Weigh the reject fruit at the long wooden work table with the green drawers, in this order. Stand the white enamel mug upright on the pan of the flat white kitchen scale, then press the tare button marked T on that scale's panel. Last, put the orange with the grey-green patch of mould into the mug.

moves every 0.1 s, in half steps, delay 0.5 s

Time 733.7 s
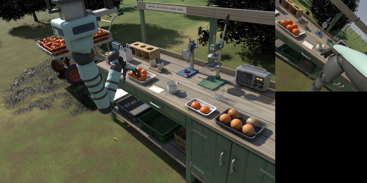C531 R468676593500600500579500562096t515488623i526605624m505606625r484606622l460602603e430686525

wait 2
R502500506
R508502512501500502500
R511504519502500506500
R515506524504500507500
R520506533504500507500
R526506539504502507500
R532506546505502509500
R538508550506502510500
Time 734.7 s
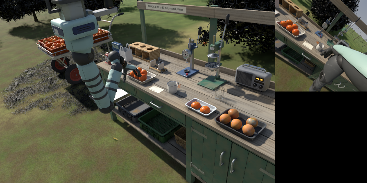C531 R469676595499600501579500562096t515488623i526605624m505606625r484606622l460602603e430686526

R544508551509504511500
R553508555509506511500
R560508557509506508500
R565506557509508508500
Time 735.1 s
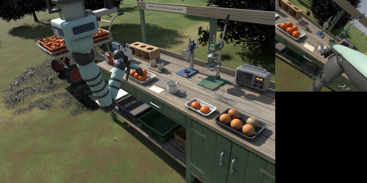C531 R475678604492600504579504561096t515488623i526605624m505606625r484606622l460602603e435684532

R573506554511510509500
R583506553511514506500
R589508548510516505500
R593508541508518503500
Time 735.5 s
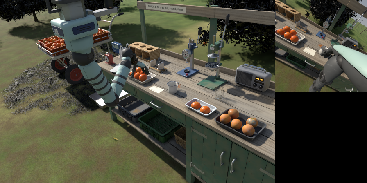C531 R486680617484598511581507559096t515488623i526605624m505606625r484606622l460602603e441681539

R597508533507520502500
R602508523506520500500
R605510515504522499500e542462533
R607510505502524499500e542460533
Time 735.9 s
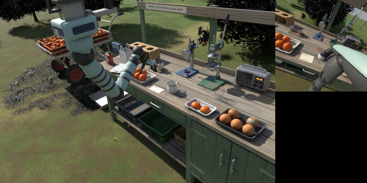C531 R504681628479596519585509551096t515488623i526605624m505606625r484606622l460602603e449675548

R605512494499524496500
R603512482496526495500
R593512476493526495500
R589510468492526494500
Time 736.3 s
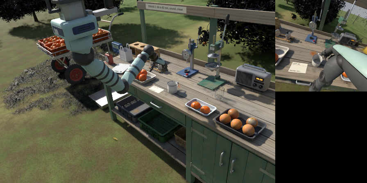C531 R525683634481595526592508538096t515488623i526605624m505606625r484606622l460602603e458667555

R579510460489524494500
R570506453486524493500
R562504449485522495500
R553504449485520497500
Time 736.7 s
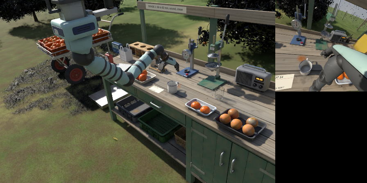C531 R548685631488596526598507520096t515488623i526605624m505606625r484606622l460602603e468658561

R545502448485520497500
R536498447486518496500
R529498451486516496500
R523498456486514499500
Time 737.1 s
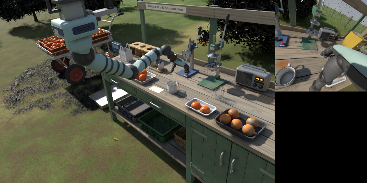C531 R564687621495598519600504502096t515488623i526605624m505606625r484606622l460602603e475648565

R518496463489510499500
R514496467490508498500
R508500472492508499500
R505498485494506500500
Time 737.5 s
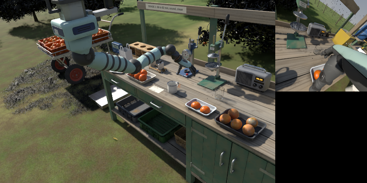C531 R572687609499600509599502487096t515488623i526605624m505606625r484606622l460602603e480641567

R503498492
R500500497498500501500
hold
hold
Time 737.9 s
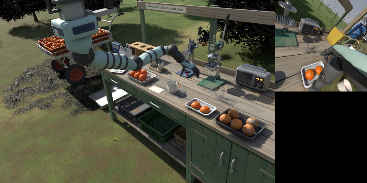C531 R575687601500600502598500480096t515488623i526605624m505606625r484606622l460602603e483636567

B500501500
B502508500
B504519501
B507532501
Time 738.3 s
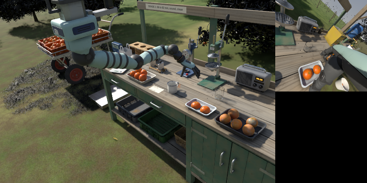C531 R576686600500600500598500479096t515488623i526605624m505606625r484606622l460602603e483635568

B510543501
B512552501
B513557502
B513560502
B514560502
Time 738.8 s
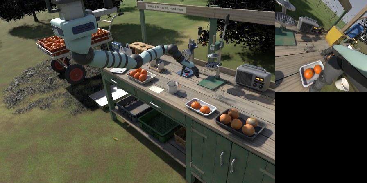C531 R573686605500600500598500479096t515488623i526605624m505606625r484606622l460602603e480635575

B513557502
B511551501
R500500497 B509542501
B508532501
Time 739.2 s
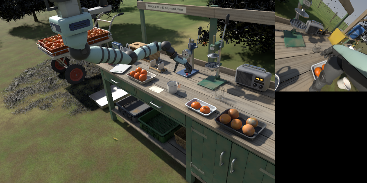C531 R563686628500600500598500480096t515488623i526605624m505606625r484606622l460602603e469635598

B505520501
B502508500
hold
hold
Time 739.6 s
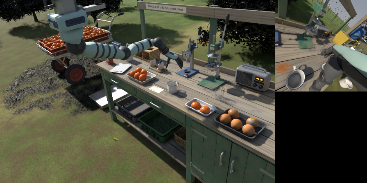C531 R551686651500600500598500480096t515488623i526605624m505606625r484606622l460602603e458635619

hold
hold
hold
R500504500
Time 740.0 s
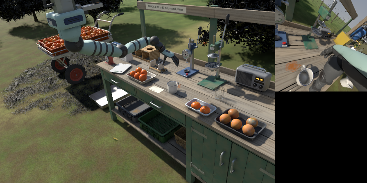C531 R548686658500600500598500480096t515488623i526605624m505606625r484606622l460602603e456635625

R500514500e500514500
R500528500e500530500
R500540500e500540500
R500548500e499544498
R500550500e499544498
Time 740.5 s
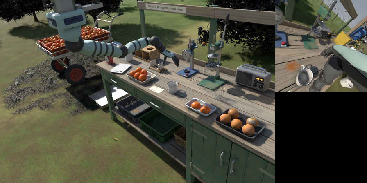C531 R548686658500600500598500480096t515488623i526605624m505606625r484606622l460602603e456635624

R500544500e500542500
R500540500e500542500
R500540500e500540500
R500538500e500540500
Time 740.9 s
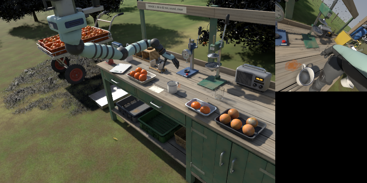C531 R548694658500600500598500480096t515488623i526605624m505606625r484606622l460602603e456643624

R500540500e500542500
R500540500e500542500
R500540500e500540500
R500532500e501536502
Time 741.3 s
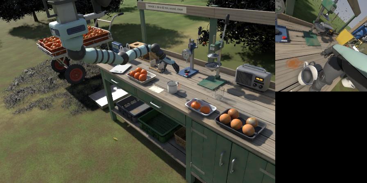C531 R548704658500600500598500480096t515488623i526605624m505606625r484606622l460602603e456653624

R500520500e501528502
hold
hold
hold
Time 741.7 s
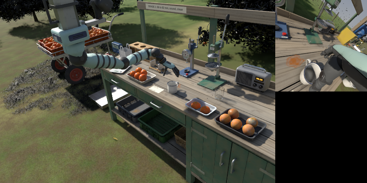C531 R548713658500600500598500480096t515488623i526605624m505606625r484606622l460602603e456662624

hold
hold
R504514499
R507530496
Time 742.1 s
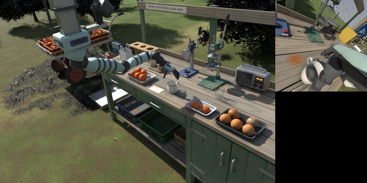C531 R548716658500600500598500480096t515488623i526605624m505606625r484606622l460602603e456665624

R508548493500502500500
R507558496
R504554499
R503542500
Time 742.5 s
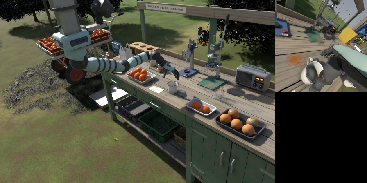C531 R548716658500600500598500480096t515488623i526605624m505606625r484606622l460602603e456665624

R500528500
R500518500
hold
hold
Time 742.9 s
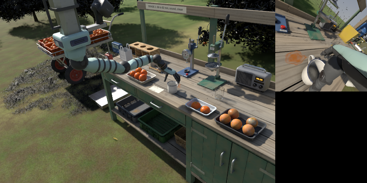C531 R550727657499600500598501480096t515488623i526605624m505606625r484606622l460602603e457667622

hold
hold
Rt500502501i500499501m500498500r500498500l500499501
Rt500505501i500495501m500495500r500495500l501497502
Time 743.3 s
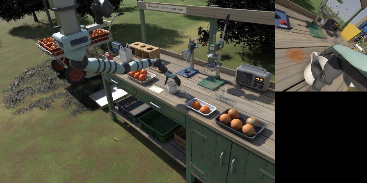C531 R550733657500600500598500480096t515488623i526605624m505606625r484606622l460602603e457668622

Rt500504501m500495500
Rt500504501i500499500m500495500r500495500l501497501
Rt500506500i501505498m500495500r500495500l501496502
Rt500501500m500495500r500495500l501495502
Rm500495500r500495500l501495502
Rm500495500r500495500l501497501
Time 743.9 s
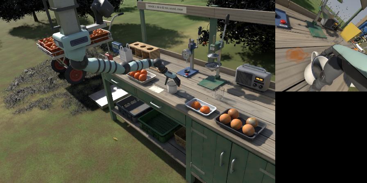C531 R550733657500600500598500480095t515492624i525600626m505603625r484602622l461600604e456668622

Rm500495500r500495500l500498501
Rm500495500r500495500l501496501
Rm500495500r500495500l502493501
Rm500495500r500495500l501493501
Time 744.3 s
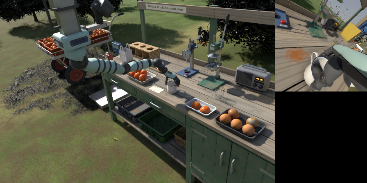C531 R550733657500600500598500480088t515494624i525599626m505597625r485596622l462593607e456668622

Rt500508502i500502500m500499500r500503500l499505499
Rt500521503i500496501m500497500
Rt501531501i499489502m500494499
Rt501528500i499488502m500489499
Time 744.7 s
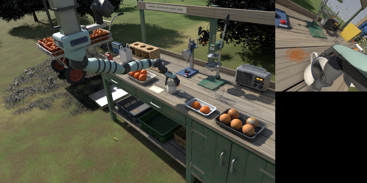C531 R550733657500600500598500480087t515493624i525599626m505591625r485590622l463588609e456668622

Rt500522500i499489502m500484498
R502490499m500482499r500499500l500499500
R502474499
R501448502500498500500m500483498
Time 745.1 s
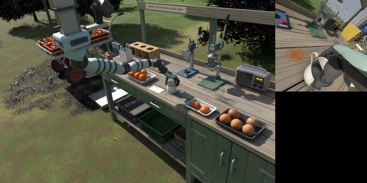C531 R550733657500600500598500480080t515500626i525598627m505593625r485591622l463591608e456668622

R498428504500494500500
R494414511500484500500
R487412522500474500500
R472420548500466500500
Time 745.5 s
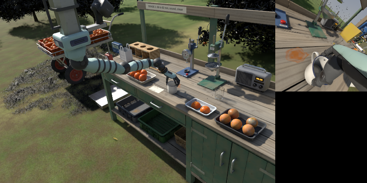C531 R550732657500600500598500480076t515504626i525596627m505593625r485592622l463591608e456668622

R458434571498460501500
R449460581498462501500
R452484579500470500500
R458498565500482500500
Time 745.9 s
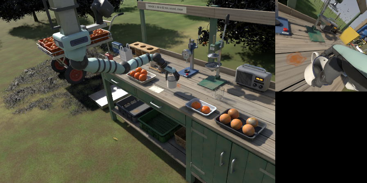C531 R549715658500600500599500488076t515503626i525595627m505593626r485591622l463591608e456667623

R468498552500490500500
R479498537
R487500522
R494500508
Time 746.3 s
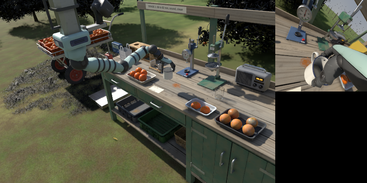C531 R540703673500600500599500516076t515503626i525595627m505593626r485591622l463591608e451667628

hold
hold
hold
hold
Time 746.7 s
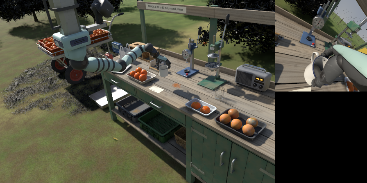C531 R533703684500600500597500523076t515503626i525595627m505593626r485591622l463591608e448665631

hold
B500501500
B500506500
B499513500
B499521500
B499528500
B499534501
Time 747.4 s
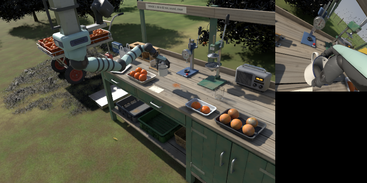C531 R533703684500600500597500522076t515503626i525595627m505593626r485591622l463591608e448666632

B499540501
B498546500
B498551500
B498556501
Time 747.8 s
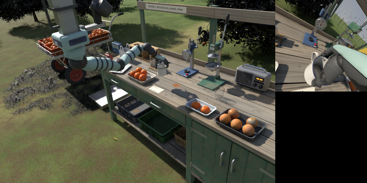C531 R529703689500600500597500522076t515503626i525595627m505593626r485591622l463591608e443666638

B498560501
B498564501
B498566500
B498568500
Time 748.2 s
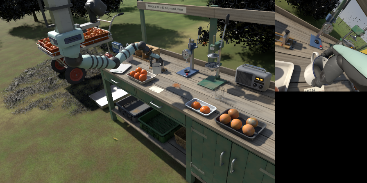C531 R516703703500600500597500523076t515503626i525595627m505593626r485591622l463591608e430666653

B497570501
B497571501
B498571501
B498570501
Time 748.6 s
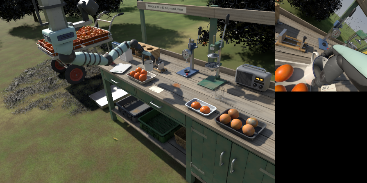C531 R498703724500600500597500523076t515503626i525595627m505593626r485591622l463591608e411666674

B498568501
B497567500
B498564500
B498561501
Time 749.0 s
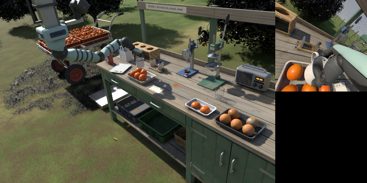C531 R477703748500600500597500523076t515503626i525595627m505593626r485591622l463591608e390666698

B498556501
B498552501
B498547500
B499542500
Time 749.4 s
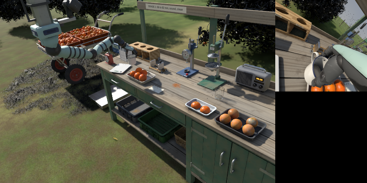C531 R457703771500600500597500523076t515503626i525595627m505593626r485591622l463591608e371666721

B499535500
B499529501
B499522501
B499515500
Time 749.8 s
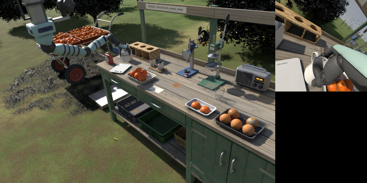C531 R443703788500600500597500523076t515503626i525595627m505593626r485591622l463591608e359666735

B500508500
hold
hold
hold
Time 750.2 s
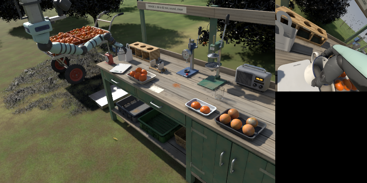C531 R431703801500600500597500524076t515503626i525595627m505593626r485591622l463591608e346666749

hold
hold
R498510501
R497526503
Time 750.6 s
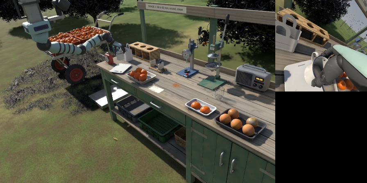C531 R429703804500600500597500524076t515503626i525595627m505593626r485591622l463591608e345666750

R494546505
R495558507t501521500i500491502m499484499
R495562504i500491502
R497556503i500490502
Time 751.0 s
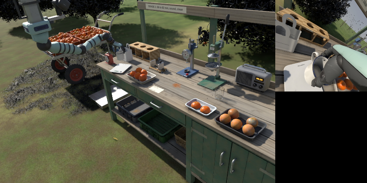C531 R429704804500600500597500524076t515503626i525595627m505593626r485591622l463591608e345666750

R498550501i500490501m499485498
R500540500i500491501
R500534500i500491501m499486498
R500524500t501523500i501493501m499488499
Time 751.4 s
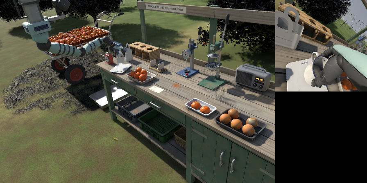C531 R428716805500600499597500524076t515502626i525595627m505592626r485591622l463591608e343672747

R500516500i501493501
R500510500i501493501
Ri501493501
Ri501493501
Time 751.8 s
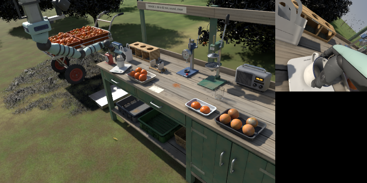C531 R428725805500600499597500524075t515502625i525593628m505590626r485591622l463591608e342675746

Ri501493501m499488499
Ri501493501m499488499
R499504498t501518501i501495501m499491499
Rt500506501i500498501m500497500
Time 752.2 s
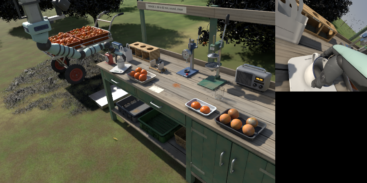C531 R428728805500600500597500524075t514502625i525593628m505590626r485591622l463591608e342676745

Rt500499500i500501500m500501500
Ri500501500r500501500l500501500
Ri500501500r500502500l500500501
Rt500500501i500501500m500501500l500501500
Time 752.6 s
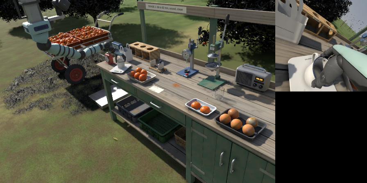C531 R428728805500600500597500524075t514502625i525593628m505590626r485591622l463591608e342676745

Rt500498501m500503500r500504500l499503499
Rt501494499i500504499m500508500r499508500l499507497
Rt501494499i501508498m500511500r499509500l499507497
Rt501494498i501509497r499508500l499506497
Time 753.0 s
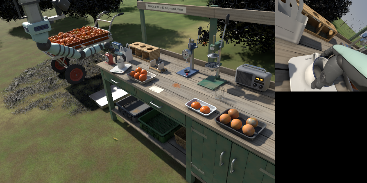C531 R428728805500600500597500524080t514499625i525595628m505592626r485592622l463592608e342676745

R500498500t501497499m500504499l499505497
R500486500t500499500
R502468499
R501444489
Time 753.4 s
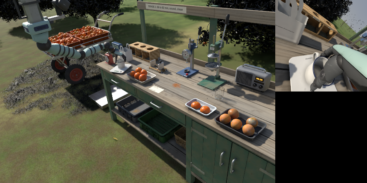C531 R428728805500600500597500524092t515492624i525599626m505600626r484600622l462596606e342676745

R501430473
R500450445502498496500
R500478418502496490500i500503499
R497500402504494486500
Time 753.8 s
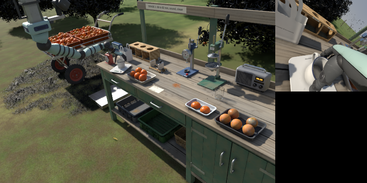C531 R428726805500600500597500524096t515489623i526602626m505604625r484605622l461598605e342676745

R498502409504492483500i500502499
R500502421504492486500
R501500433504494489500
R501500452502498493500
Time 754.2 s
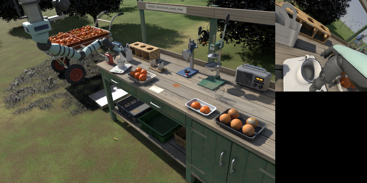C531 R428714796503600501597497525096t515490624i526602626m505604625r484605622l461598605e342677744

R499502472500500497500
R501500489
hold
hold
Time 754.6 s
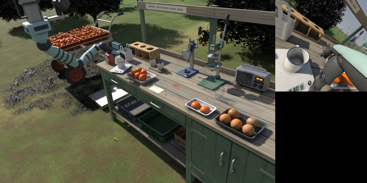C531 R428714776515599505594484530096t515490624i525600626m505604625r484605622l461598605e335696726

R500500500
hold
Rt517510502i501511496m500503500
Rt548538496i502522490m500517497r499508498l499504498
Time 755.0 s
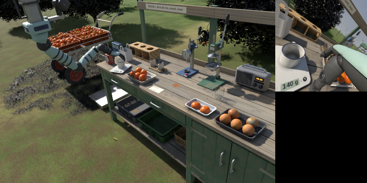C531 R428714772516599505594483530096t515490624i525599626m505604625r484605622l461598605e334698724

Rt558568479i504535479m500530492r498521491l498508495
Rt535585459i504533476m500538482r497527486l496520485
Rt497576456i503525478m500530481r498523486l496519484
Rt481546472i501511488m500516487r498519485l497514487
Rt485517490i500503496m500505494r499507494l499505494
Rt495501501i499492508m500496503r500500499
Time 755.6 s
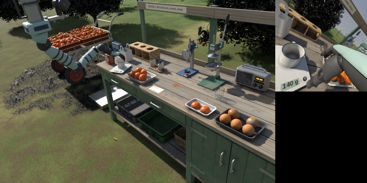C531 R428714772516599505594483530087t551512624i527613621m505616624r484610621l461600604e334698724

Rt494488509i496463524m500460521r503476515l501496503
Rt487475512i493430524m500411508r507427512l508462514
Rt475463508i492423511m500405470r508407475l515429495
Rt467459497m500440453r505434452l514432466
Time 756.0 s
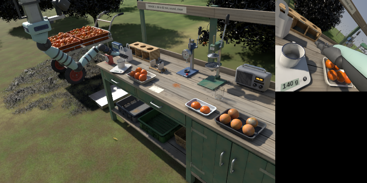C531 R428714772516599505594483530032t564599576i530640601m505652604r480641602l457617591e334698724

Rt474469493r501476455l507464456
Rt488484494i500497499
Ri500505502m500499494
R500502500t491494498i501510504m500500496l500500497
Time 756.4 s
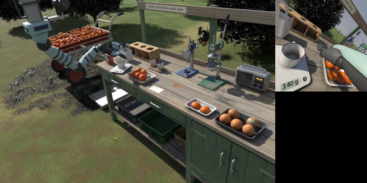C531 R428714772516599505594483530000t552583587i524583629m505580621r486585619l463591605e334698724

R500510500t491495498i501511503r500500499
R500522500t491493500i501512503
R502540499t492495498i501514504
R500558497t492492498i501516508
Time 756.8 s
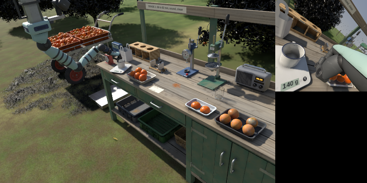C531 R428714772516599505594483530000t531550584i519535619m505543578r489540567l473538562e334698724

R499570496t493494495i502520511
R499572498t493491498i501519511
R500564500502498499500t494493495i502521512
R500556500t494490498i502520511
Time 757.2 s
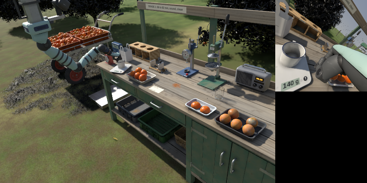C531 R428718772516599505594483530000t531549586i519525610m505544575r489540566l473538560e333700721

R500546500t495492495i502522512
R500534500t495490498i502521512
R500522500t496491495i502524514
R500514500t495489497i502522513
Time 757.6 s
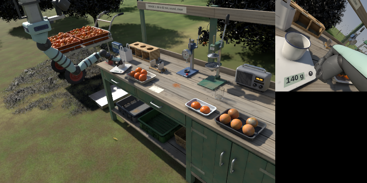C531 R428733772516599505594484530000t531549587i519524609m505544575r489540566l473538560e329704716

Rt495492495
R500498500t497496497i501510505
R499488498t498500498i501509505
R500472500t497500499i501508506
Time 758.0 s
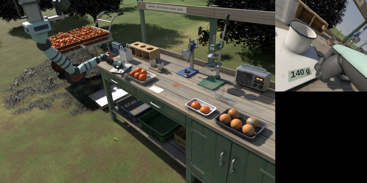C531 R428742772516599505594483531000t532549587i519524608m505544575r489540566l473538560e328706714

R501444502t497501499
R501418502i500498500
R500408500t498501499
R500412500i500497499
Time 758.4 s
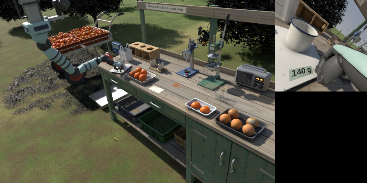C531 R428743772516599506594483531000t527541582i520545621m505544575r489540566l473538560e327706714

R501428502i500497499
R501448502t499501500
R500470500
R500484500t499502499i500498500
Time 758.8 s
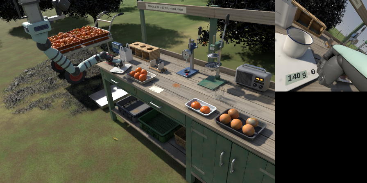C531 R428729772517598506594482531000t524542581i521551625m505544575r489540566l473538560e330703717

R500492500i500498500
hold
Ri500501500
hold
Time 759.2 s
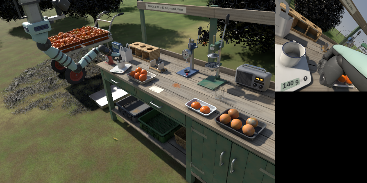C531 R428715772516598506594483531000t522543581i520547624m505544575r489540566l473538560e334698723

hold
Rt500500508i501510504m500500504
Rt498492529i503529506m500505522
Rt495469542i504542504m500528543
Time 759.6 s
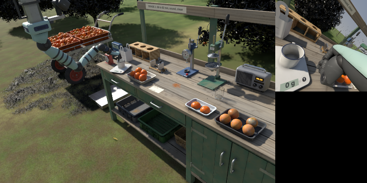C531 R428713772516599506594483531000t521544580i520546624m505544575r489540566l473538560e334698724

Rt495451533i504545498m500551542
Rt496453514m500554525
Rt499474501i502518496m500536507
Rt500489498m500516500
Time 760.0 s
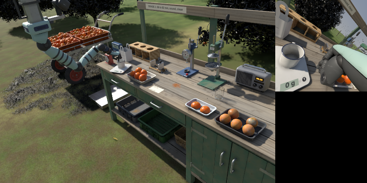C531 R428713772516599506594483531000t521544585i521551626m505543578r489540566l473538560e334698724

Rt500496499
hold
hold
B500498500
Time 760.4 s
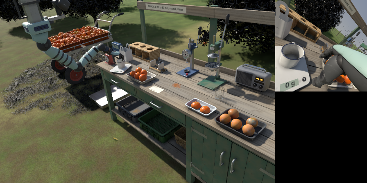C531 R428713772516599506594483531089t515494625i525598627m505597626r489540566l473538560e334698724

B500494500
B500489500
B500485500
R502500499 B500481500
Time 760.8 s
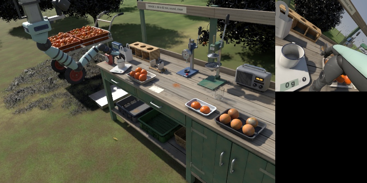C531 R428713772516599506594483531096t515488623i526605624m505606625r489540566l473538560e334698724

B500477500
B500472501
B500468501
B501465500
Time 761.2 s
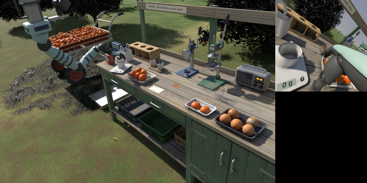C531 R431713768516599506594483531096t515488623i526605624m505606625r489540566l473538560e337698720

B501461500
B500457501
B500454501
B500451501
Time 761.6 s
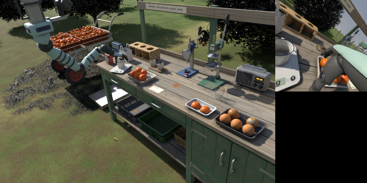C531 R438713759516599506594483531096t515488623i526605624m505606625r489540566l473538560e345698711

B500448501
B500445500
B501442500
B501439501
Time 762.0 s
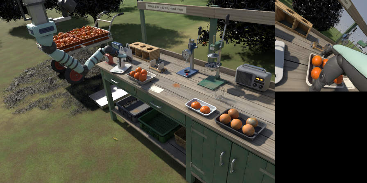C531 R450713745516599506594483531096t515488623i526605624m505606625r489540566l473538560e357698697

B500437501
B500434501
B501433501
B501431501
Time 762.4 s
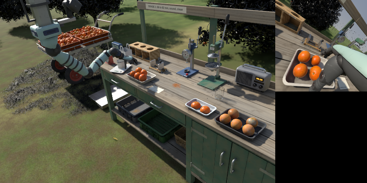C531 R466713727516599506593483531096t515488623i526605624m505606625r489540566l473538560e372698679

B500429501
B500428501
B500427501
B501427501
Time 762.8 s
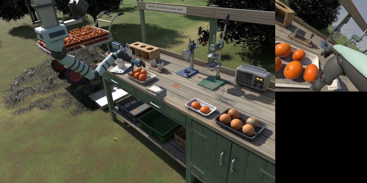C531 R484713705516599506593483531096t515488623i526605624m505606625r489540566l473538560e391698657

B501426501
B501426501
B500426501
B500426501
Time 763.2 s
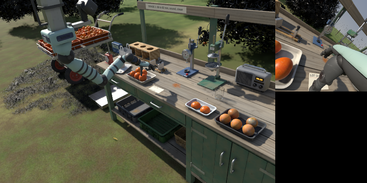C531 R504713681516599506593483532096t515488623i526605624m505606625r489540566l473538560e411698632

B500426501
B501427501
B501428501
B500430501
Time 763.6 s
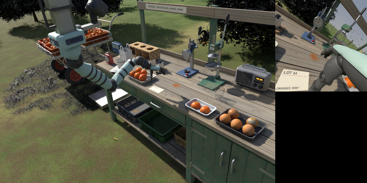C531 R525713657516599506593483532096t515488623i526605624m505606625r489540566l473538560e432698608

B500431501
B500433500
B501435500
B501437501
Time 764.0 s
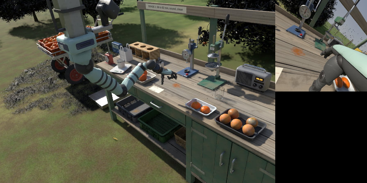C531 R544713635516599506593483532096t515488623i526605624m505606625r489540566l473538560e448698589

B500439501
B500442501
B499445501
B498448501
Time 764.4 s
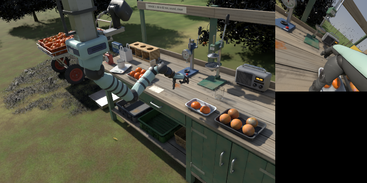C531 R566713610516599506593483532096t515488623i526605624m505606625r489540566l473538560e473698560

B498451500
B498454500
B498458501
B498461501
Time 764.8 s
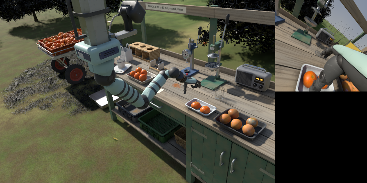C531 R582713591516599506593483533096t515488623i526605624m505606625r489540566l473538560e489698541

B498465500
B499469500
B499473501
B499478501
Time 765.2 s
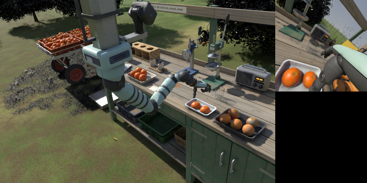C531 R595713575516599506593483533096t515488623i526605624m505606625r489540566l473538560e502698525

B499482500
B499485500
B499489500
B500494500
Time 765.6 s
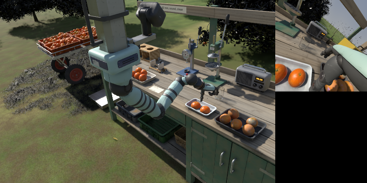C531 R603713564516599506593483533096t515488623i526605624m505606625r489540566l473538560e511698513

hold
hold
hold
hold
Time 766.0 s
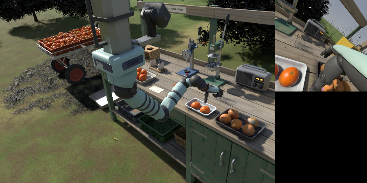C531 R607713559516599506593483533096t515488623i526605624m505606625r489540566l473538560e514698509

R511500491t500501500i500496501m500499500
R527500479500502500500t500504501i499493501m500495500
R553502460500506500500t500507501i499493501m500495500
R574502444500508500500t500508501i500495500m500495500
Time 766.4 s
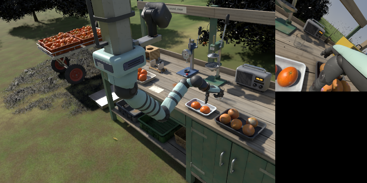C531 R607713558516599506593483533096t515488623i526605624m505606625r489540566l473538560e515698508

R592502429500510500500m500495500
R601502421502512499500t500501500i500501500m500499500
R604502418502512499500t500506501i500497500m500497500r500500499l500500499
R602504420500512500500t500501500i500499500m500498500r500499500
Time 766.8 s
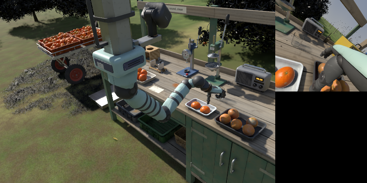C531 R614713554516599505593483531094t515492624i525598626m505602625r489540566l473538560e518697505

R599506425502512499500t500502500
R590512433500512497500t500498500m500499500r500500501
R571524444499508498500m500499500
R551530461502504499500
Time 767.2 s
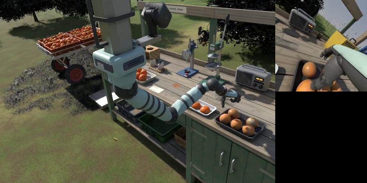C531 R635714537516599504596483523085t515498625i525596626m505599625r489540566l473538560e529693497

R527530476502504499500
R511522491
R501512502
hold
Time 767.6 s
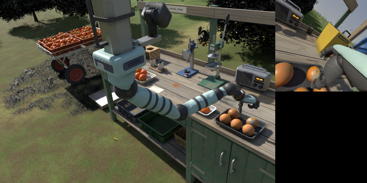C531 R652716523517599502597483516083t515498625i525595625m505597625r489540566l473538559e539686492

hold
hold
R501512504
R504528507
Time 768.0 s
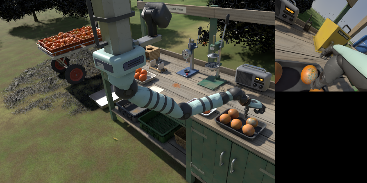C531 R658722519517599503598483514083t515498625i525595625m505596625r489540567l473538559e544682489

R502544506
R501552504
R498550501
R500540500
R500526500
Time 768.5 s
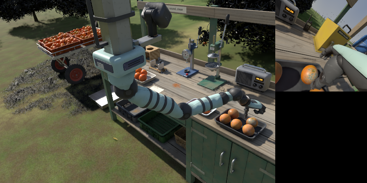C531 R658724519517599503598483514083t515498625i525595625m505596625r489540567l473538559e544682490

R500514500
R500506500
hold
R500500500
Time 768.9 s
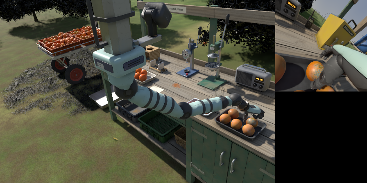C531 R658735520517599503598483514083t515498625i525595625m505596625r489540567l473538559e544682490

hold
Ri500499500m500498500
Rt500503500i500495500m500495500
Rm500495500
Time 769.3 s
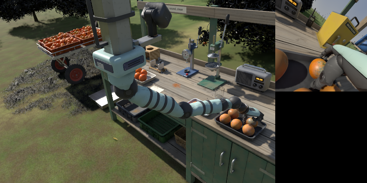C531 R658737520517598503598483514083t515498625i525595625m505596625r489540567l473538559e544681490

Ri500495500m500495500
Rt500503499i500495500m500495500
Ri500495500m500495500
Rt499503500i500495500m500495500
Rt499506500i500495500m500495500
Ri500495500m500495500
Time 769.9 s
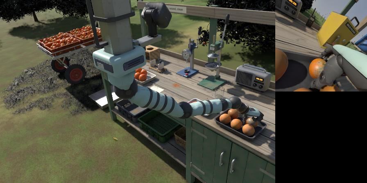C531 R658738520517598503598483514076t515500625i525591625m505591625r489540567l473538559e544681490

Rt500501500i500495500m500499500
Rt501504500i500498500m500498500r500500499
Rt501511500i500496500m500496499r500500497l500500498
R500498500t501516500i500494500m500493499
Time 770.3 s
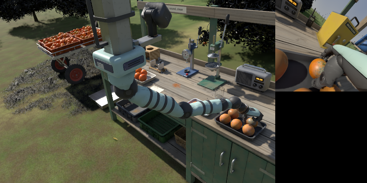C531 R658737520517598503598483514066t515504624i524585625m505585625r489540567l473538559e544681490

R500488500r500500497l500500497
R501472502t501515499i499491499m500492499r500500497
R503444500r500500497l500500498
R500418503498500501500r500500497l500500498
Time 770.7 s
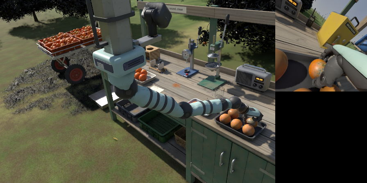C531 R658738520517598503598483514062t515506624i524583626m505583625r489540565l473538559e544681490

R494400511500500506500t500515499r500500497l500500498
R484394527499500508500
R467414550499500511500i500493500r500501497l500501498
R446444575498500513500
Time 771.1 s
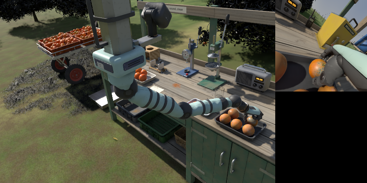C531 R658731520517598503598483514059t515508624i524581625m505582625r489540561l473538555e544682490

R434472589496500514500
R432490596496500514500t502515499r500502499l500501499
R435498590498500513500
R440502581498500510500
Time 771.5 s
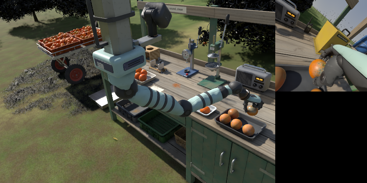C531 R654711526512599502598488514059t514508624i524581625m505582625r488540558l473538553e545679495

R451500563
R464500550
R476500534498500501500
R486498520
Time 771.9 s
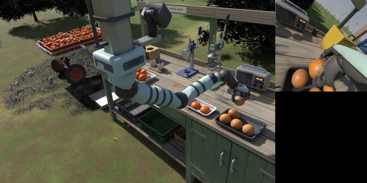C531 R639707545502600501599497514059t515508624i524581626m505582625r488543556l472539552e541674510

R494498508
hold
hold
hold
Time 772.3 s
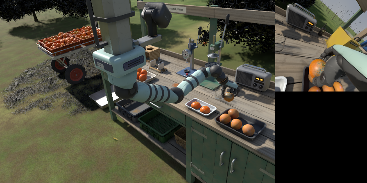C531 R631707557500600500599500514059t515508624i524581626m505582625r488543556l472539551e537672517

B500502500
B500506500
B500510500
B500513500
B500517500
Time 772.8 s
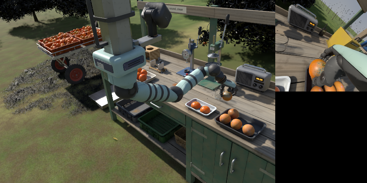C531 R630707558500600500599500514059t515508624i524581626m505582625r488543556l472539551e537672518

B500521500
B501525500
B501529500
B501533500
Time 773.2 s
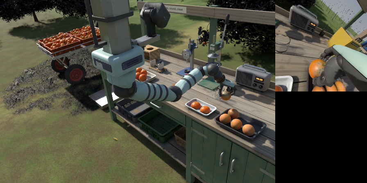C531 R628707561500600500599500514059t515508624i524581626m505582625r488543556l472539551e534672521

B501536500
B501539500
B501542501
B501545501
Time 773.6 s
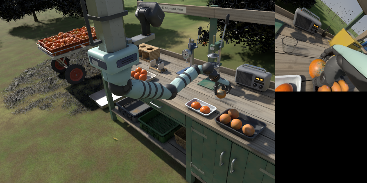C531 R621707569500600500599500514059t515508624i524581626m505582625r488543556l472539551e527672529

B501548500
B501551500
B501555500
B501557500
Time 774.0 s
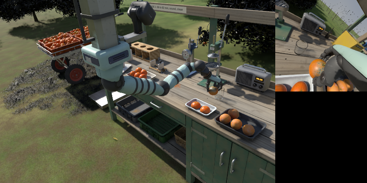C531 R610707582500600500599500514059t515508624i524581626m505582625r488543556l472539551e516672543

B501559500
B501562500
B502564500
B502566501
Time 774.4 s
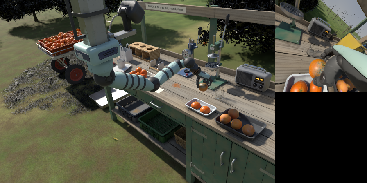C531 R597707597500600500599500514059t515508624i524581626m505582625r488543556l472539551e506672555

B501568501
B501569500
B502570500
B502571500
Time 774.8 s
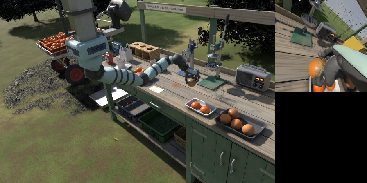C531 R580707618500600500599500514059t515508624i524581626m505582625r488543556l472539551e489672576

B501573500
B501574500
B502574501
B502575501
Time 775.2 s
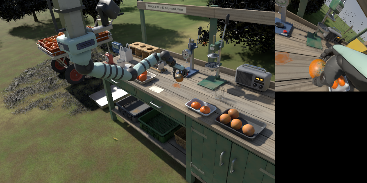C531 R558707644500600500599500514059t515508624i524581626m505582625r488543556l472539551e465672605

B502575500
B502574500
B501574500
B501574500
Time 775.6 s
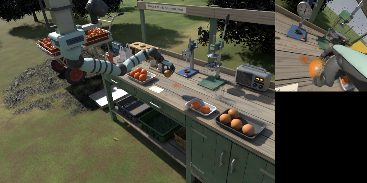C531 R537707670500600500599500514059t515508624i524581626m505582625r488543556l472539551e444672630

B502574500
B502573501
Rt500515499i500493499l500501499 B501572501
B501570500
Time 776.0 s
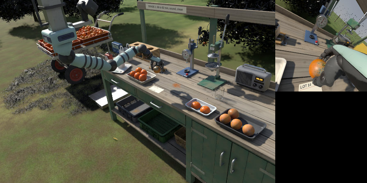C531 R519707692500600500599500514059t515508624i524581626m505582625r488543556l472539551e428672649

B502569500
B502567500
B501566500
B501563500
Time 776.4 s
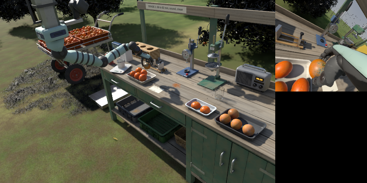C531 R495707721500600500599500515059t515508624i524581626m505582625r488543556l472540551e402672680

B501561501
B502559501
B502557500
B501554500
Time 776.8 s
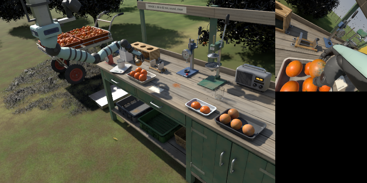C531 R478707741500600500599500514059t514508624i524581625m505582625r488543556l472540551e387672698

B501551500
B501548500
B501545500
Rt502515499 B501542500
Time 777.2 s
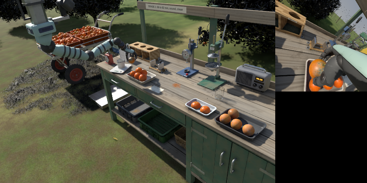C531 R459707764500600500599500515059t514508624i524581625m505582625r488543556l472540551e366672724

B501538500
B501535500
B500531500
B500528500
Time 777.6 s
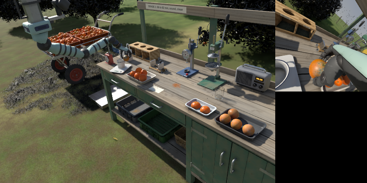C531 R446707779500600500599500515059t514508624i524581625m505582625r488543556l472540551e355672736

B501524500
B501520501
B500517501
B500513500
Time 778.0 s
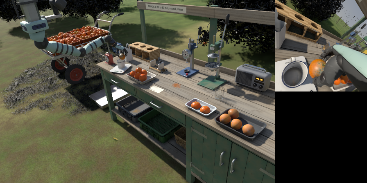C531 R435707793500600500599500515059t515508624i524581625m505582625r488543556l472540551e342672752

B500509500
B500505500
hold
hold
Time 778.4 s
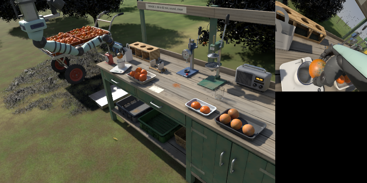C531 R429707800500600500599500515059t515508624i524581625m505582625r488543556l472540551e336672760

R504504499
R508512501
R511524501
R511534501
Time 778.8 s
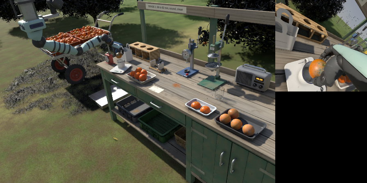C531 R427707802500600500599500515059t515508624i524581625m505582625r488543556l472540551e334672762

R507542499
R502542499
R500534500
R500526500
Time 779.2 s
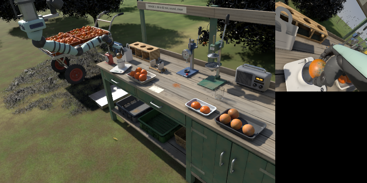C531 R428710802500600500599500515059t515508624i524581625m505582625r488543556l472540551e334672761

R500518500
R500510500
R501502502
hold
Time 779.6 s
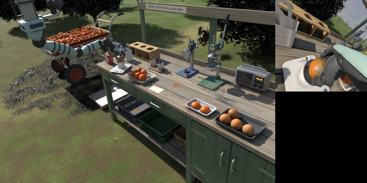C531 R429718802500600500599500515059t515508624i524581625m505582625r488543556l472540551e334675759

hold
R500500500t501511500i500495500m500495499
Rt500504500i500498500m500498500
Rt500499500i500501500m500501500
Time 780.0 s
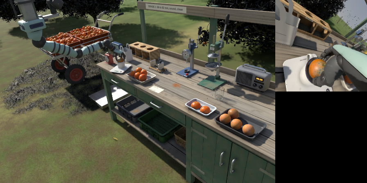C531 R429722802500600500599500515059t515508624i524581625m505582625r488543556l472540551e333677757

hold
Ri500501500m500501500
Rt500499500i500503500m500503500r500499502l500499501
Rt500495500i501507500m500507500r500499505l500499504
Rt500492500i501509500m500509500r500497506l500499505
Rt500490500i501510500m500510500r500498506l500499505
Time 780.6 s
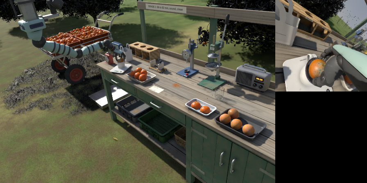C531 R429722802500600500599500515062t515506624i524583625m505583625r488543556l472540551e333677757

Rt500490500i501510500m500511500r500499505l500499504
Rt501490499i501509500m500511500l500499504
Rt501493499i501506500m500510500r500500502
Ri501506499
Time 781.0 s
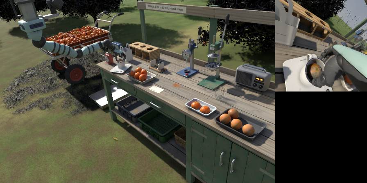C531 R429722802500600500599500515066t515505624i524586626m505586625r488542558l472539552e333677757

hold
hold
hold
hold
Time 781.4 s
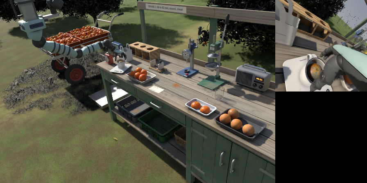C531 R429722802500600500599500515096t515490624i525601626m505602626r489540565l473538559e333677757

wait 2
R499494498503500497500
R499486498505500493500
R497472497509500487500
R495456497516500481500
R484442490517500477500
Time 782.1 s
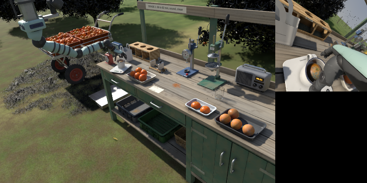C531 R429722802500600500599500515096t515488623i526604625m505606626r489540566l473538560e333677757

R476436484519500476500
R463446479519498476500
R457460474516498478500
R457470474513500484500
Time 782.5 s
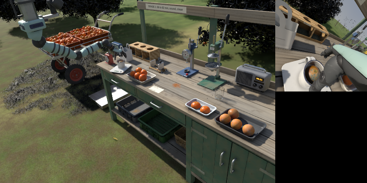C531 R429715802510599507598489514096t515488623i526604625m505606626r489540566l473538560e329683754

R463478479509500489500
R474486485505500493500
R484492490503498497500
R495496497502498499500
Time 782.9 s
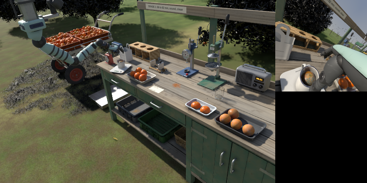C531 R423704798525595519595472513096t515488623i526604625m505606626r489540566l473538560e322693749

hold
hold
hold
hold
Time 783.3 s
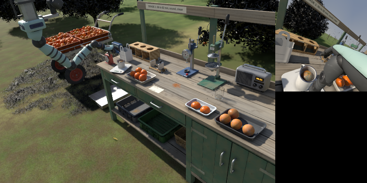C531 R416699794532591525593464511096t515488623i526604625m505606626r489540566l473538560e313701743

hold
hold
hold
hold
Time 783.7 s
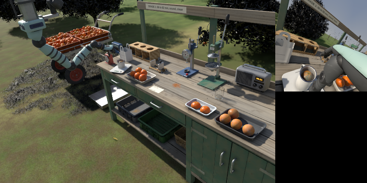C531 R416699794533591525592464511096t515488623i526604625m505606626r489540566l473538560e313701743

hold
hold
hold
hold
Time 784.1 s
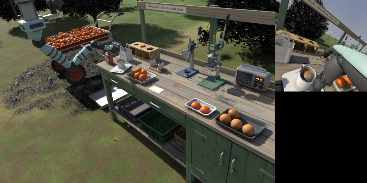C531 R416699794533591525592464511096t515488623i526604625m505606626r489540566l473538560e313701743

hold
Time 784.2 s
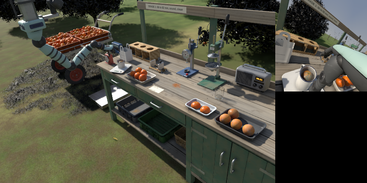C531 R416699794533591525592464511096t515488623i526604625m505606626r489540566l473538560e313701743

hold
hold
hold
hold
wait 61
done
